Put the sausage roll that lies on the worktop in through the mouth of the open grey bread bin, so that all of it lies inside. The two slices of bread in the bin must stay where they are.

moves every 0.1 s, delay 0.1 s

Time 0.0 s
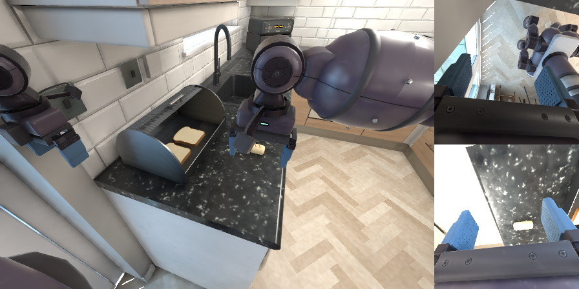C540 R520567318500600499406500533094e602531292 L412568321500600500594501467094e348540265

hold
R501502504499503501500
R504505510496509502494 L500499499e499496499
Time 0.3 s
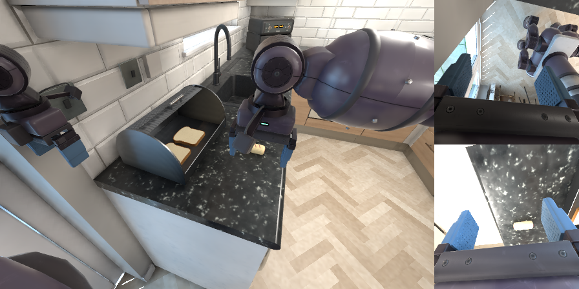C540 R520567318500600499406500533094e602531292 L412568321500600500594501467094e348540265

R507510520493516503500 L501498499501500499500e499496498
R510514528491523505495 L502497498501500498500e499499497
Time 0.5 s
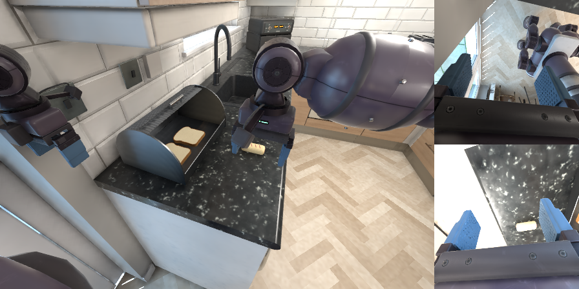C540 R521569321498600496409500541088e602533292 L412568320500600501594501467094e348540265

R513518535489529508500 L502497497502500497500e499504496
R514519541489533510495 L503496497502500497500
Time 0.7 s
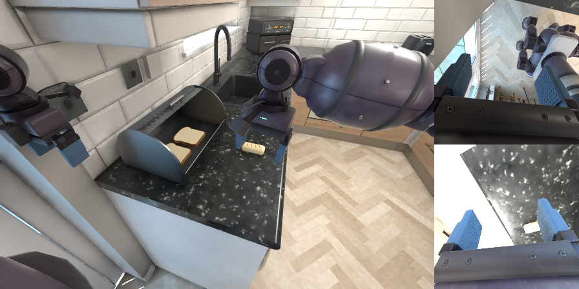C540 R524572327493599489418500557083e602535292 L413568320501600502594499467094e348540264

R514520544490535512500 L503495496502500497500
R514520545491536513495 L503494496502500497500e498502495
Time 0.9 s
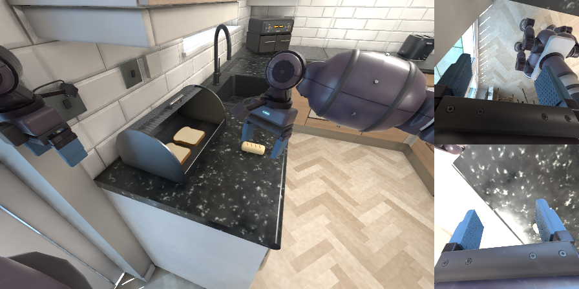C540 R526576336482597484434500575078e603540291 L413566319504600503594498467094e347541263

R514521546493536514500 L503494495503500496500e499501493
R514522548495536515496 L504493495503500496500
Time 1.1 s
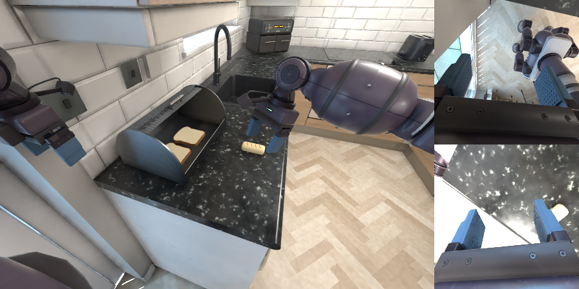C540 R529580345469594484456501590073e603544291 L414565318506600505594496467094e347541262

R513524548497536516500 L504494496502500496500
R512526548499536516497 L503495496502500497500
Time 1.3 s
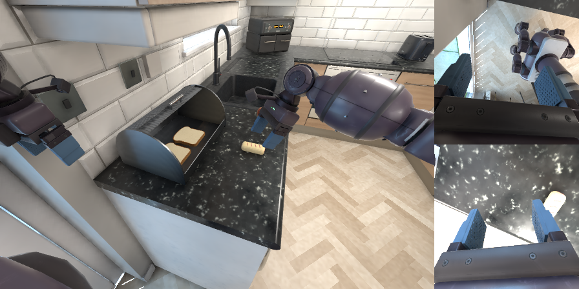C540 R532585355456589491481501598069e602549290 L415563317509599507594494466094e347542260

R511527546501533515500 L503496497502500497500
R508526541503529513500 L503495497502500497500
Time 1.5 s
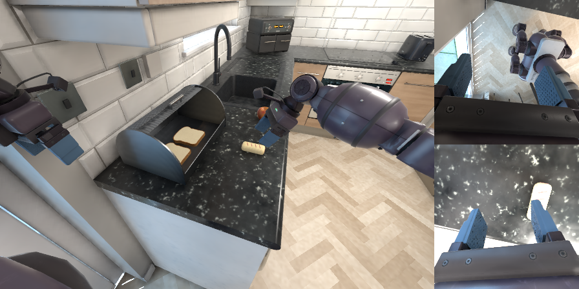C540 R535592368443582506511501599066e601558288 L415562316512599509594492466094e347544259

R505522531503522509500 L502496498
R502517521503515506500e495511498 L501498498501500499500
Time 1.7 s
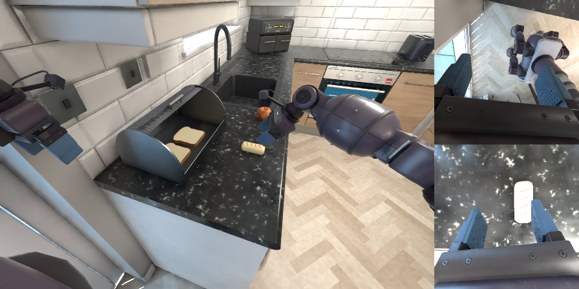C540 R536596373440578515525501597066e600560288 L416562316513599510594491466094e347545258

R500511511502508503500e498505499
hold
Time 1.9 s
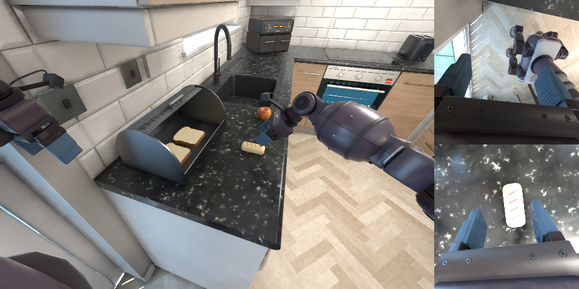C540 R537599377439576522534501594066e599563288 L416561315514598511594491466094e347545258

R499501501
R500499501501500500500
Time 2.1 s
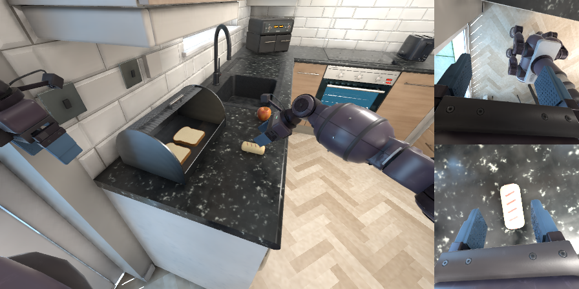C540 R537600377439576522535500594066e599563288 L416561315514598511594491466094e347545258

hold
hold
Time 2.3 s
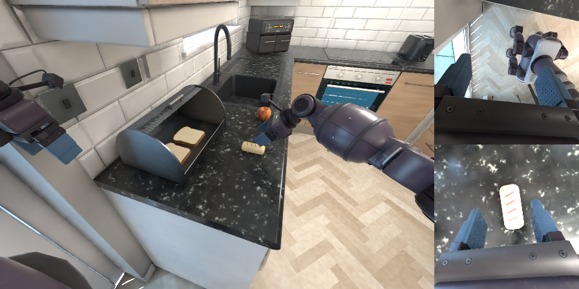C540 R537600377439576523535500594066e599563287 L416561315514598511594491466094e347545258

L500499500
R500499500
Re505504502 Le501506502
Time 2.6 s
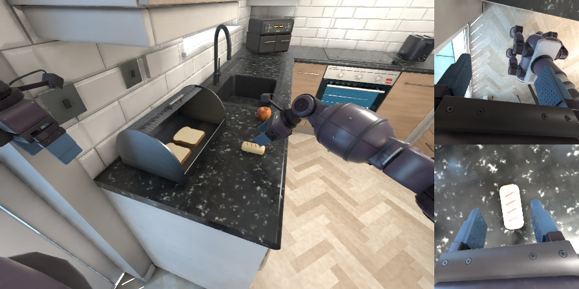C540 R537600377439576523535500594066e599563287 L416561315514598511594491466094e347545258

R500498500e508507503 Le502511504
R500500500e510509504 L500500501e502514505
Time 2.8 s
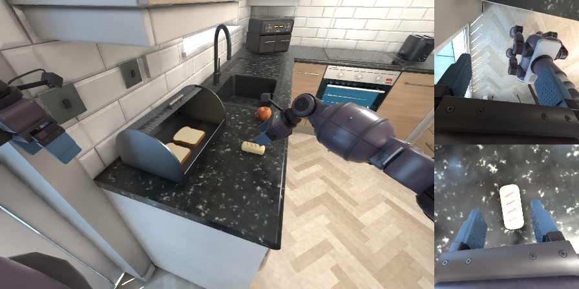C540 R536598377439576523535500594066e599563287 L416560315514598511594491466094e347545258

Re511508505 Le502513506
R500498499e512511507 Le503515507
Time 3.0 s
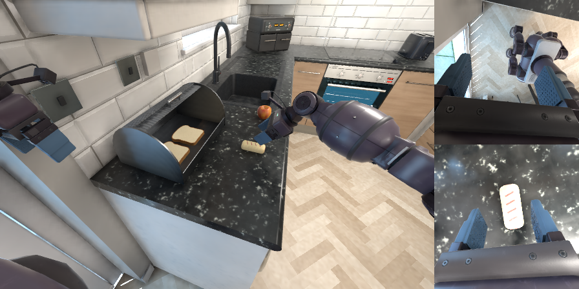C540 R536595375439576523535500594066e602563286 L415557313514598511594491466094e347546257

R500498500e514513508 L500499499e503518509
Re515515509 Le504519510
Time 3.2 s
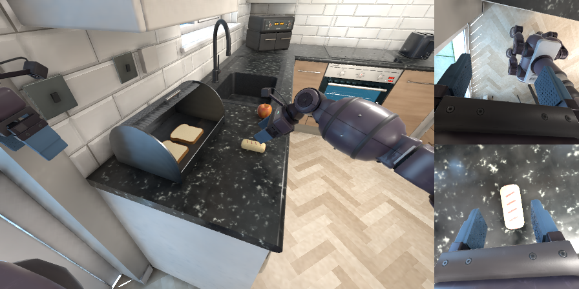C540 R535591372439576523535500594066e604561286 L414553310514598511594491466094e347546257

Re515516510 L500499500e504520511
Re515516511 Le505520512
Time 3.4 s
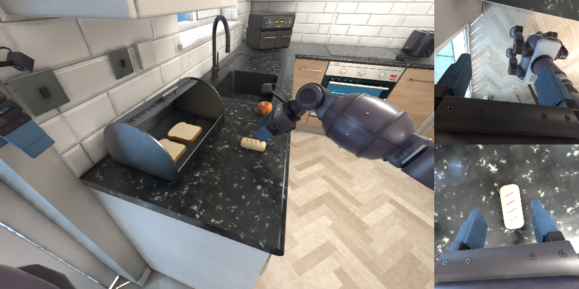C540 R534588370439576523535500594066e604560284 L413549308514598511594491466094e346544255

Re515516512 Le505520513
Re515517513 Le505520514
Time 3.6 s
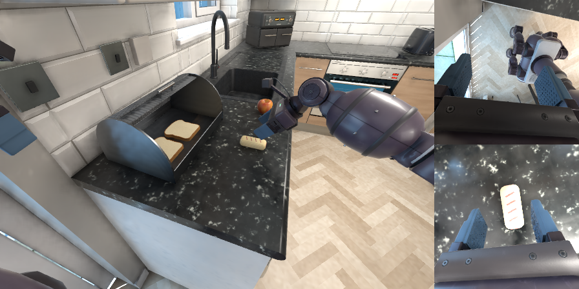C540 R532582366439576523535500594066e606558283 L412544304514598511594491466094e346543254

R500499500e514517513 Le505519515
Re513517513 Le505517514
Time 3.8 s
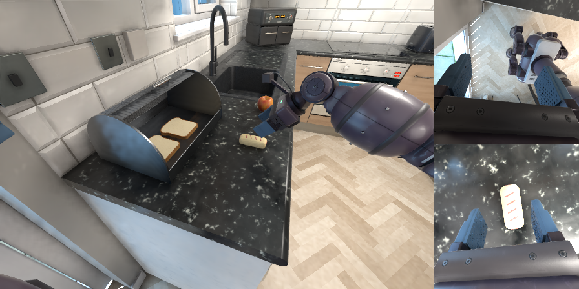C540 R531577362439576523535500594066e608556281 L410539299514598511594491466094e345542253

Re512517514 L500500500e504512510
R500500500e511517513 Le503506504
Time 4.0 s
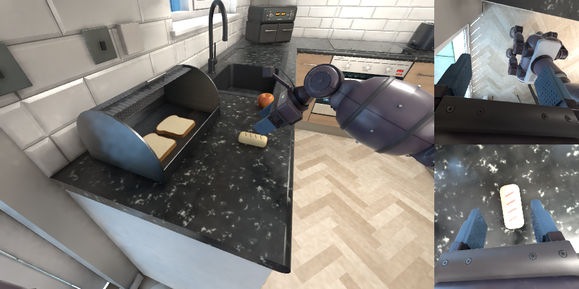C540 R529572357439576523535500594066e609555279 L409534295514598511594491466094e345541251

R500501500e509515512 L500501501e502502500
R500500500e507513510 Le502501498
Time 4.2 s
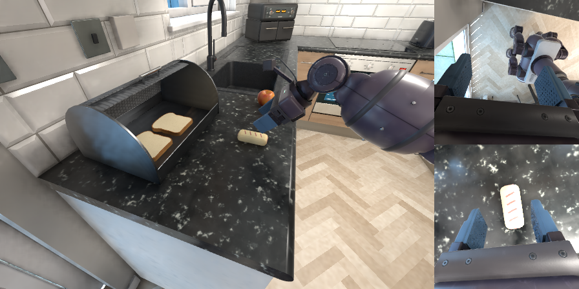C540 R528567353439576523535500594066e610553278 L408529291514598511594491466094e344537248

Re505511509 Le502501498
R500502500
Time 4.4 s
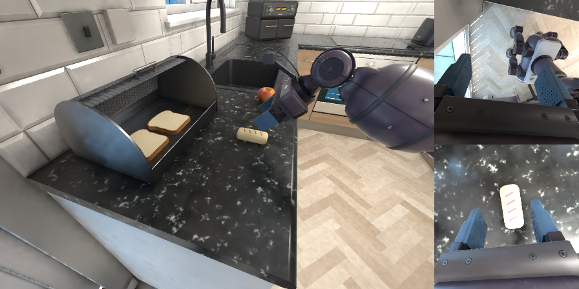C540 R527562349439576523535500594066e610553278 L406524287514598511594491466094e343533244

R500503501e503506504 L500501501e501500499
R500501500e502504503 L500501500
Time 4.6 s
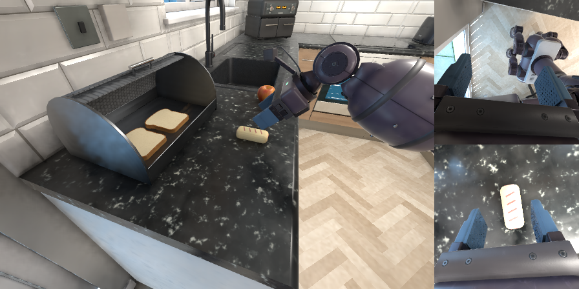C540 R526561348439576523535500594066e610552277 L406522286514598511594491466094e343531242

hold
hold
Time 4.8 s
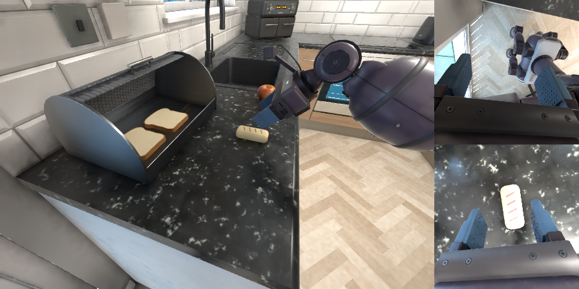C540 R526560347439576523535500594066e611551277 L405521285514598511594491466094e343530242

hold
hold
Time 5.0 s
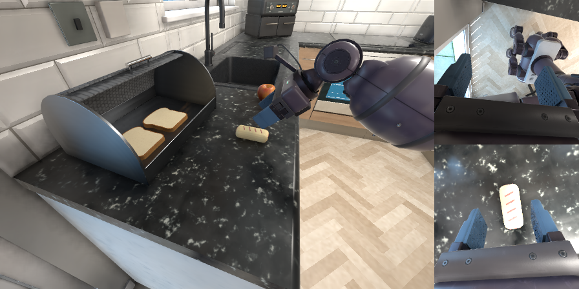C540 R526560347439576523535500594066e610551277 L405521285514598511594491466094e343530242

R500504501499500500497
R499507502
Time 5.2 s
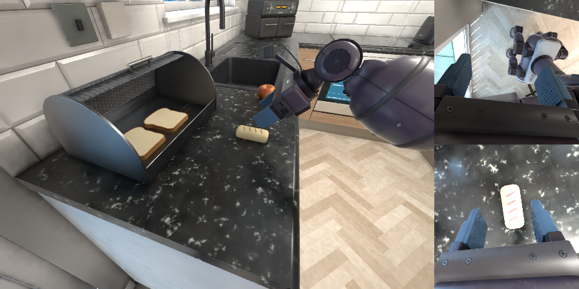C540 R526560347439576523535500594066e611551277 L405522285514598511594491466094e343530242

R498511502
R497519504500500501495
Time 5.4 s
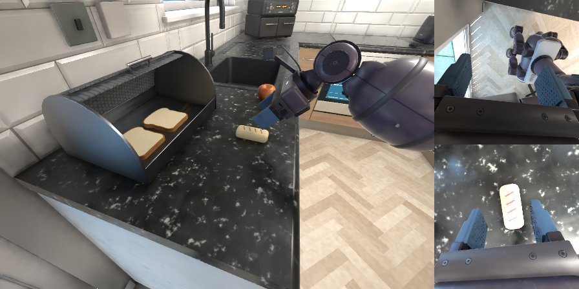C540 R526561348439576523535500594063e610552277 L405522285514598511594491466094e343530242

R497525505500500501493
R497527504
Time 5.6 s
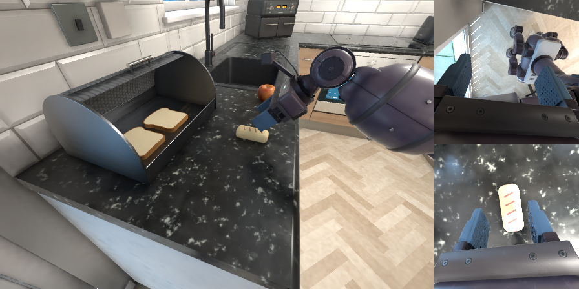C540 R525566349438575523535500594056e609555277 L405522285514598511594491466094e343530242

R497524503
R497519502
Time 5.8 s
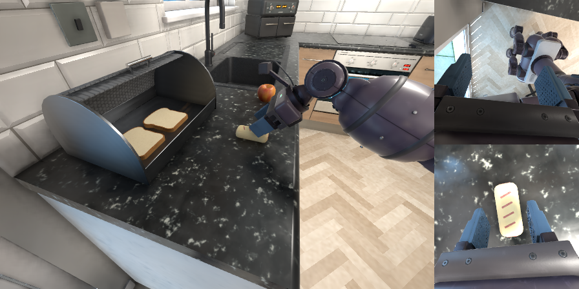C540 R525570349438575523535500594056e609557276 L405522285514598511594491466094e343530242

R498515501
hold
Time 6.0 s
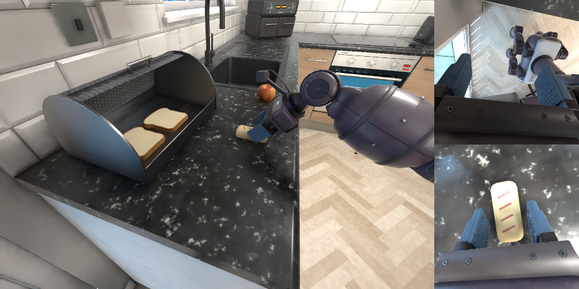C540 R524574350438575523535500594056e608559276 L405522285514598511594491466094e343530242

R500503500
hold
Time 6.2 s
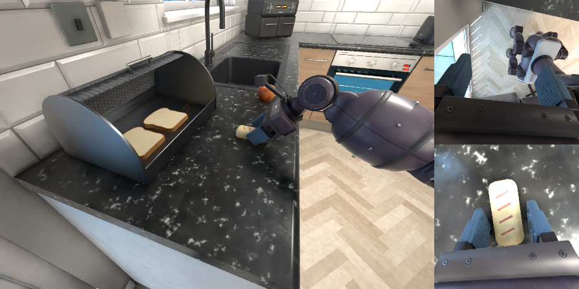C540 R524576350438575523535500594056e608560276 L405522285514598511594491466094e343530242

R500501500499499500475
hold
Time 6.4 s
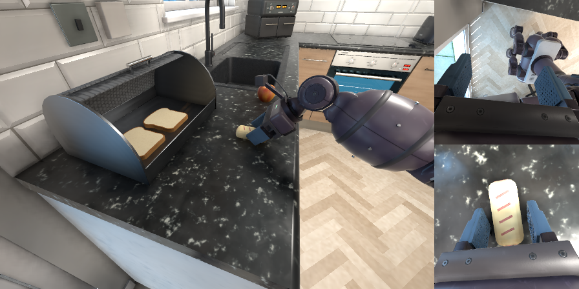C540 R524576350438575523535500594056e607560276 L405522285514598511594491466094e343530242

R500500500500500500500
hold
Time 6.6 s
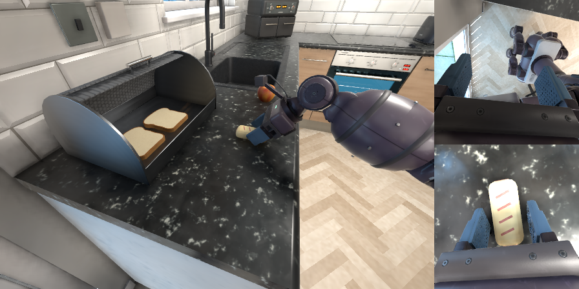C540 R524576350438575522534501594043e607560276 L405522285514598511594491466094e343530242

hold
hold
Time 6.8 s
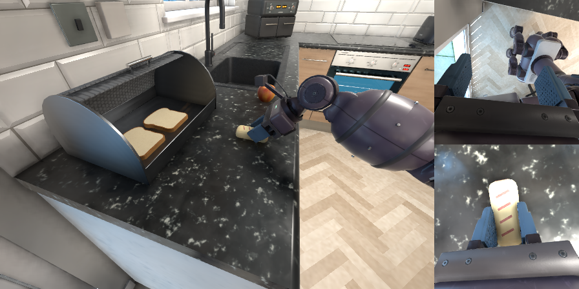C540 R524576350438575522534501594032e607560276 L405522285514598511594491466094e343530242

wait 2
R500493500
R500485500
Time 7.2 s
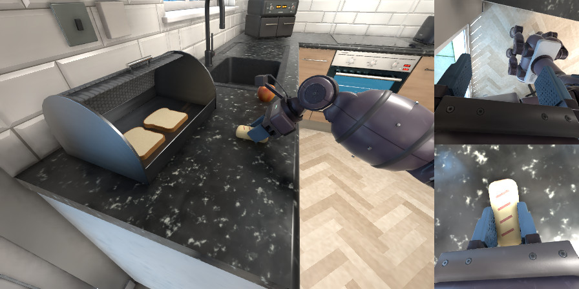C540 R524576350438575522534501594031e607560276 L405522285514598511594491466094e343530242

R498475502
R494469505500501500500
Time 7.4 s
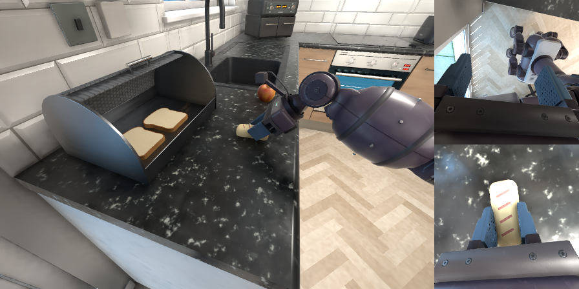C540 R524573350438575522534501594031e607559276 L405522285514598511594491466094e343530242

R485468514501502500500
R475474522502503499500e477479522
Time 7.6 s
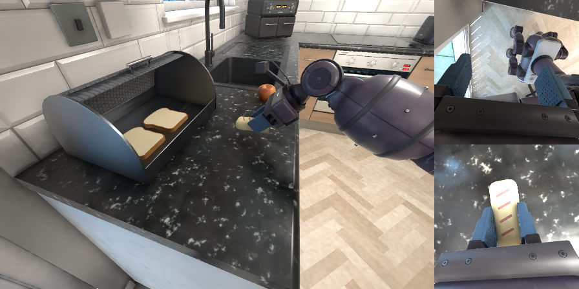C540 R523567351438575523535501594031e606555278 L405522285514598511594491466094e343530242

R468484529502505499500e469481525
R465492533502505499500
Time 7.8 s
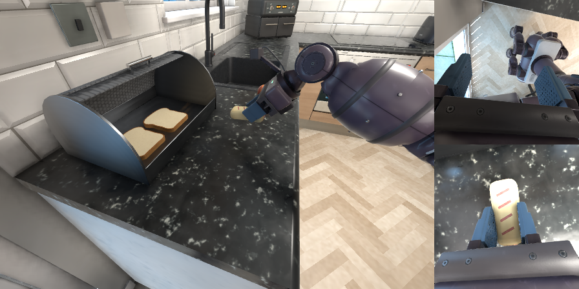C540 R518561355439575525537499593031e602551283 L406522285514598511594491466094e343530242

R464497534502505499500
R464498533503505499500
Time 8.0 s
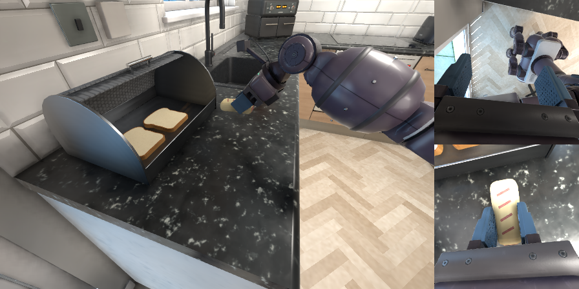C540 R509559364441576528541498591031e590547290 L406522285514598511594491466094e343530242

R468499529502505499500
R474500524502504499500
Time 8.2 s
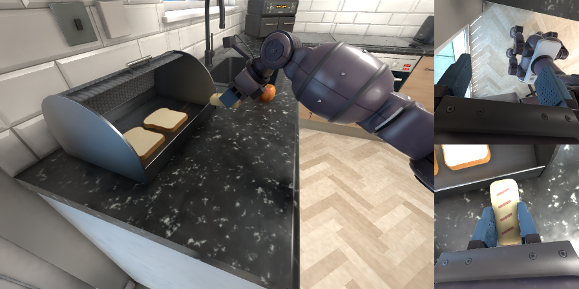C540 R501558370443576532544496590031e581545294 L405522285514598511594491466094e343530242

R481501518502503500500
R487501513501502500500
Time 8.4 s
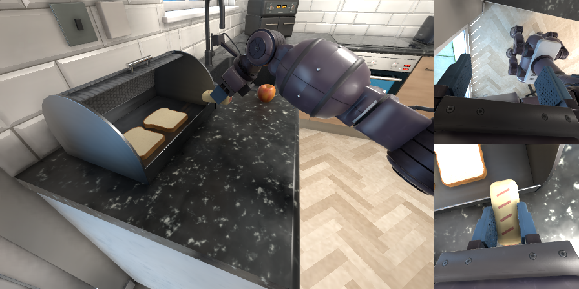C540 R496558375444576534546494589031e576544296 L405522285514598511594491466094e343530242

R494500507
hold
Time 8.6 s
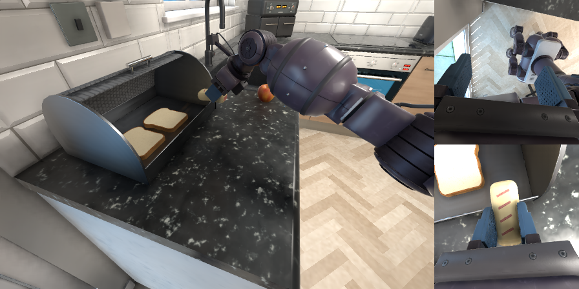C540 R494559377444575535547494588031e574544296 L405522285514598511594491466094e343530242

hold
hold
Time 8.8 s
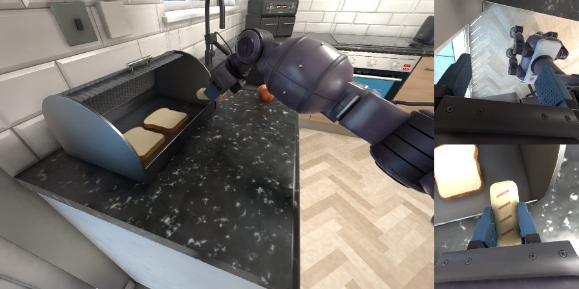C540 R494558377444576535547494588031e573543296 L405522285514598511594491466094e343530242

hold
hold
R493501504
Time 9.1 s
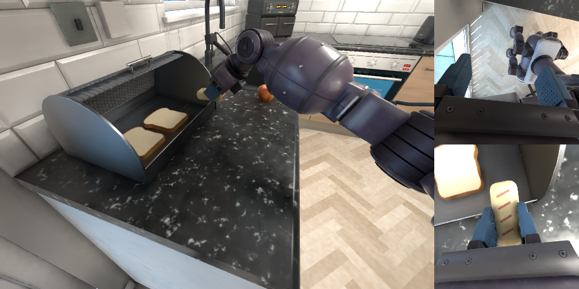C540 R494559377444575535547494588031e573543296 L405522285514598511594491466094e343530242

R485502508
R476503512e473492506
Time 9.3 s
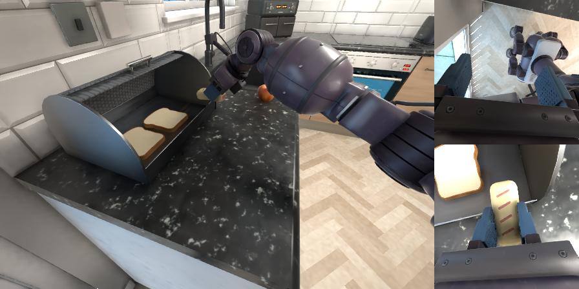C540 R493559378444575535547494588031e572543297 L405522285514598511594491466094e343530242

R472503515e467490506
R470504515501500499500e461490505
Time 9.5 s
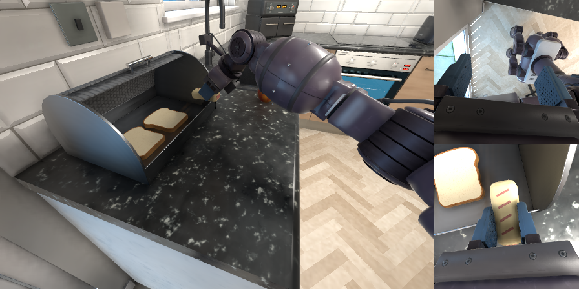C540 R489559380444575535547494588031e567542298 L405522285514598511594491466094e343530242

R471507514
R479513511
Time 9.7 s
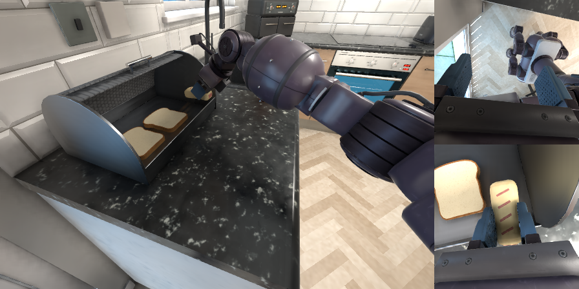C540 R481561384445576535547493588031e554539299 L405522285514598511594491466094e343530242

R487520507
R495524504
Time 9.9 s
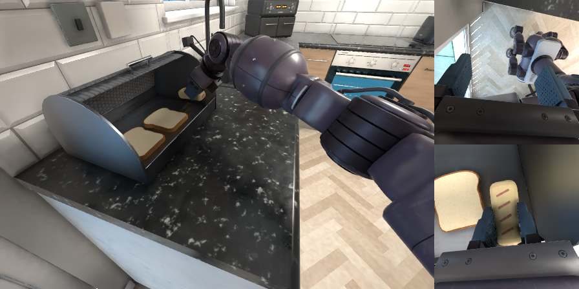C540 R477562386445576535547493588031e551539299 L406522285514598511594491466094e343530242

R498522501
R500517500
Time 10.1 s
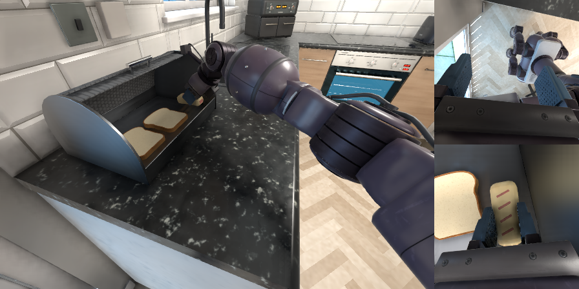C540 R476568387445576535547493588031e548541299 L405522285514598511594491466094e343530242

R500513500
R500508500
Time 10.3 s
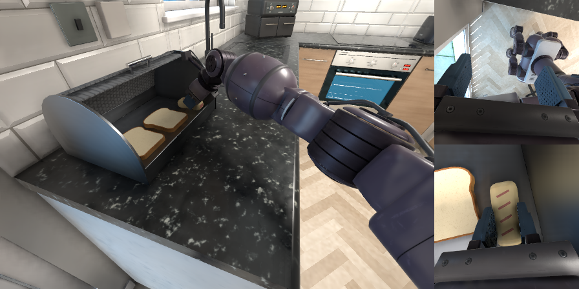C540 R476571387445576535547493588031e548543298 L405522285514598511594491466094e343530242

hold
hold
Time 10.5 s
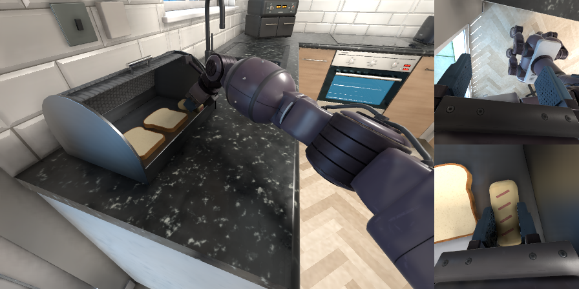C540 R476573387445576535547493588031e548544298 L405522285514598511594490466094e343530242

hold
R500500500500500500516
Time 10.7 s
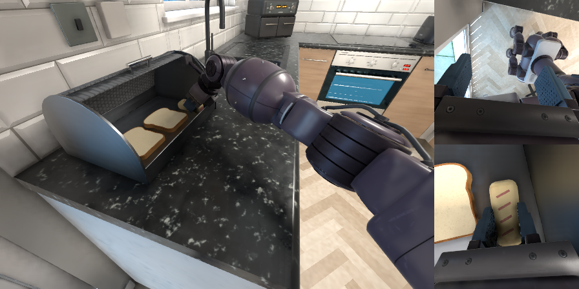C540 R476573387445576536547493588031e548544298 L405522285514598511594491466094e343530242

hold
hold
hold
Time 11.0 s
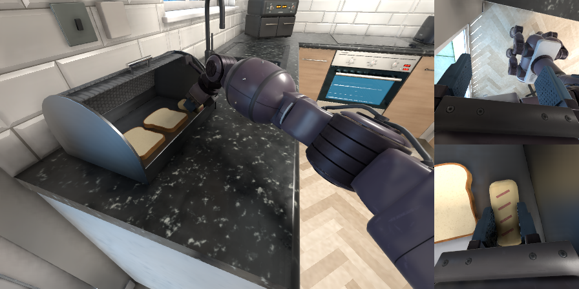C540 R476573387445576536547493588031e548544298 L405522285514598511594491466094e343530242

hold
hold
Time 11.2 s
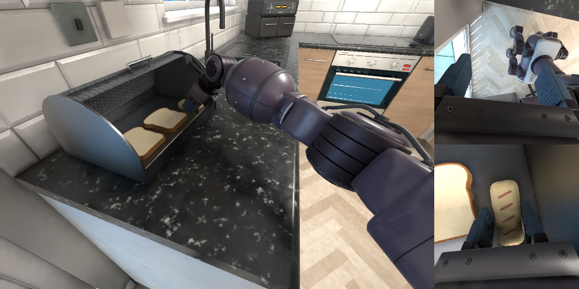C540 R476573387445576536547493588047e548544298 L405522285514598511594491466094e343530242

R500498500
R501492499
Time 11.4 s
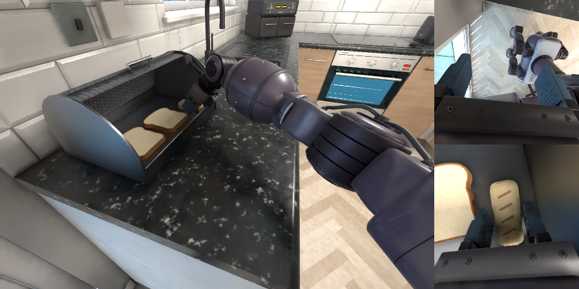C540 R476573387445576536547493588047e548544298 L405522285514598511594491466094e343530242

R503483498
R508472496
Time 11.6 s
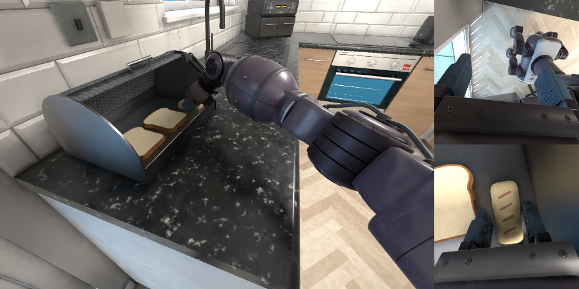C540 R476571387445576536547493588047e548544298 L405522285514598511594491466094e343530242

R513466493e522485502
R525468487e537490500
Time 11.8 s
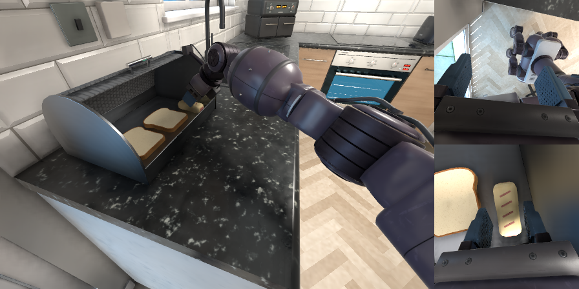C540 R479563385445575536547493588047e554540299 L405522285514598511594490466094e343530242

R535473481500500500512e549497497
R544479478e555502493
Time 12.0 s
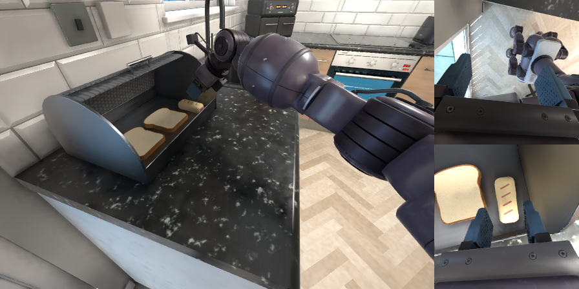C540 R484558383445576536547493588047e558539299 L405522285514598511594490466094e343530242

R546482476500500500529e554502489
R543484477e548502487
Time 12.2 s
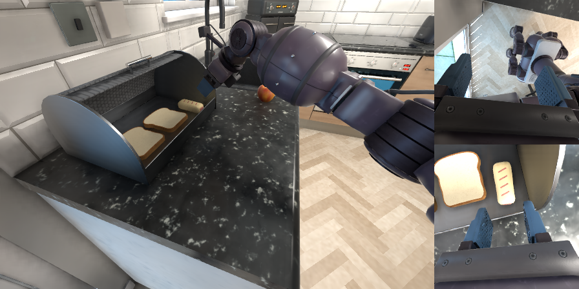C540 R495553377445575536548492588048e575540296 L405522285514598510594490466094e343530242

R537486479500500500536e540501488
R528491485e529501490
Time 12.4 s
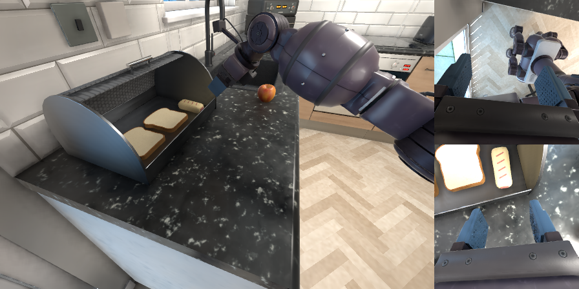C540 R501550373445575537548492588070e580540295 L405522285514598511594490466094e343530242

R519495490
R509496495
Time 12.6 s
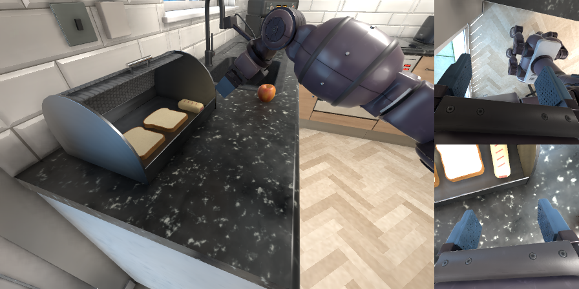C540 R507549370445575536548492588084e586540293 L406522285514598510594490466094e343530242

R503498498
hold
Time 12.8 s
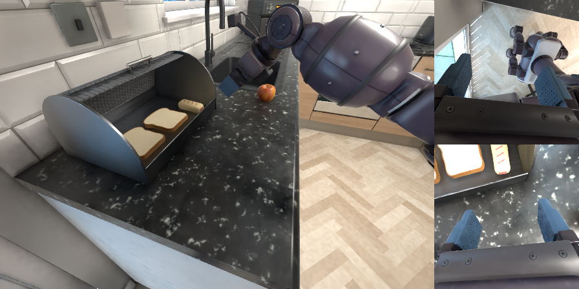C540 R508548369445575536548492588084e589540292 L406522285514598511594490466094e343530242

hold
hold
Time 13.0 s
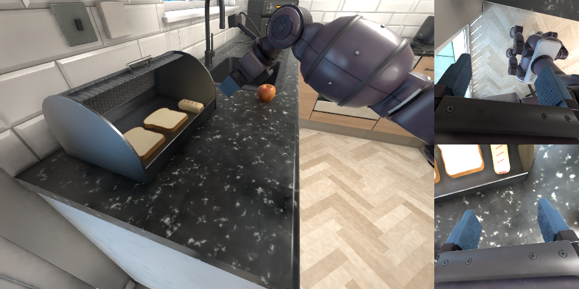C540 R508548369445575536548493588084e589540292 L406522285514598511594491466094e343530242

hold
hold
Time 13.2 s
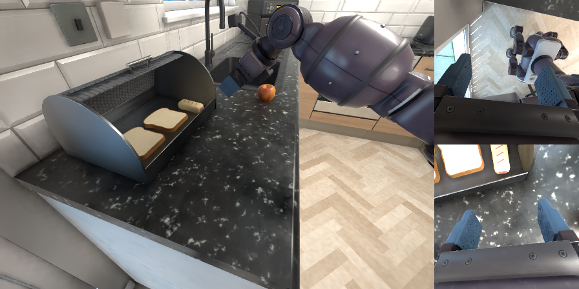C540 R508548370445575536548492588084e589540292 L406522285514598511594491466094e343530242

hold
hold
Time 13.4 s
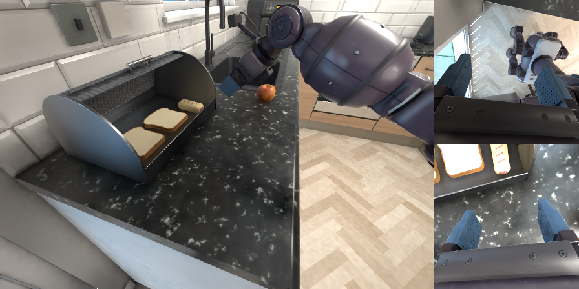C540 R508548370445575536548493588084e589540292 L406522285514598511594491466094e343530242

hold
hold
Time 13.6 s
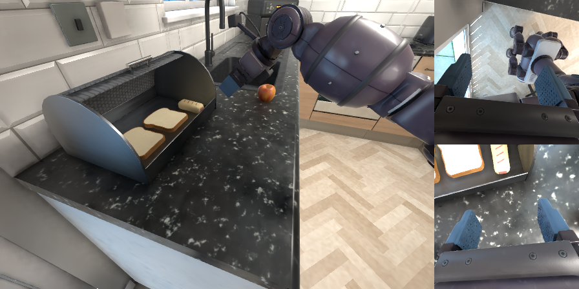C540 R508548370445575536548493588084e589540292 L406522285514598511594491466094e343530242

hold
hold
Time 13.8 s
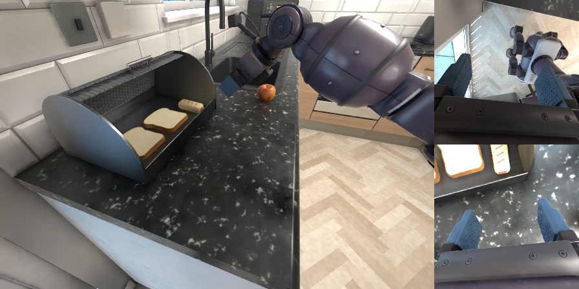C540 R508548370445575536548492588084e589540292 L406522285514598511594491466094e343530242

hold
hold
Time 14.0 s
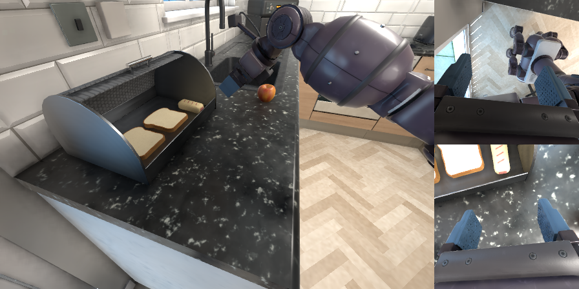C540 R508548370445575536548493588084e589540292 L406522285514598511594491466094e343530242

done
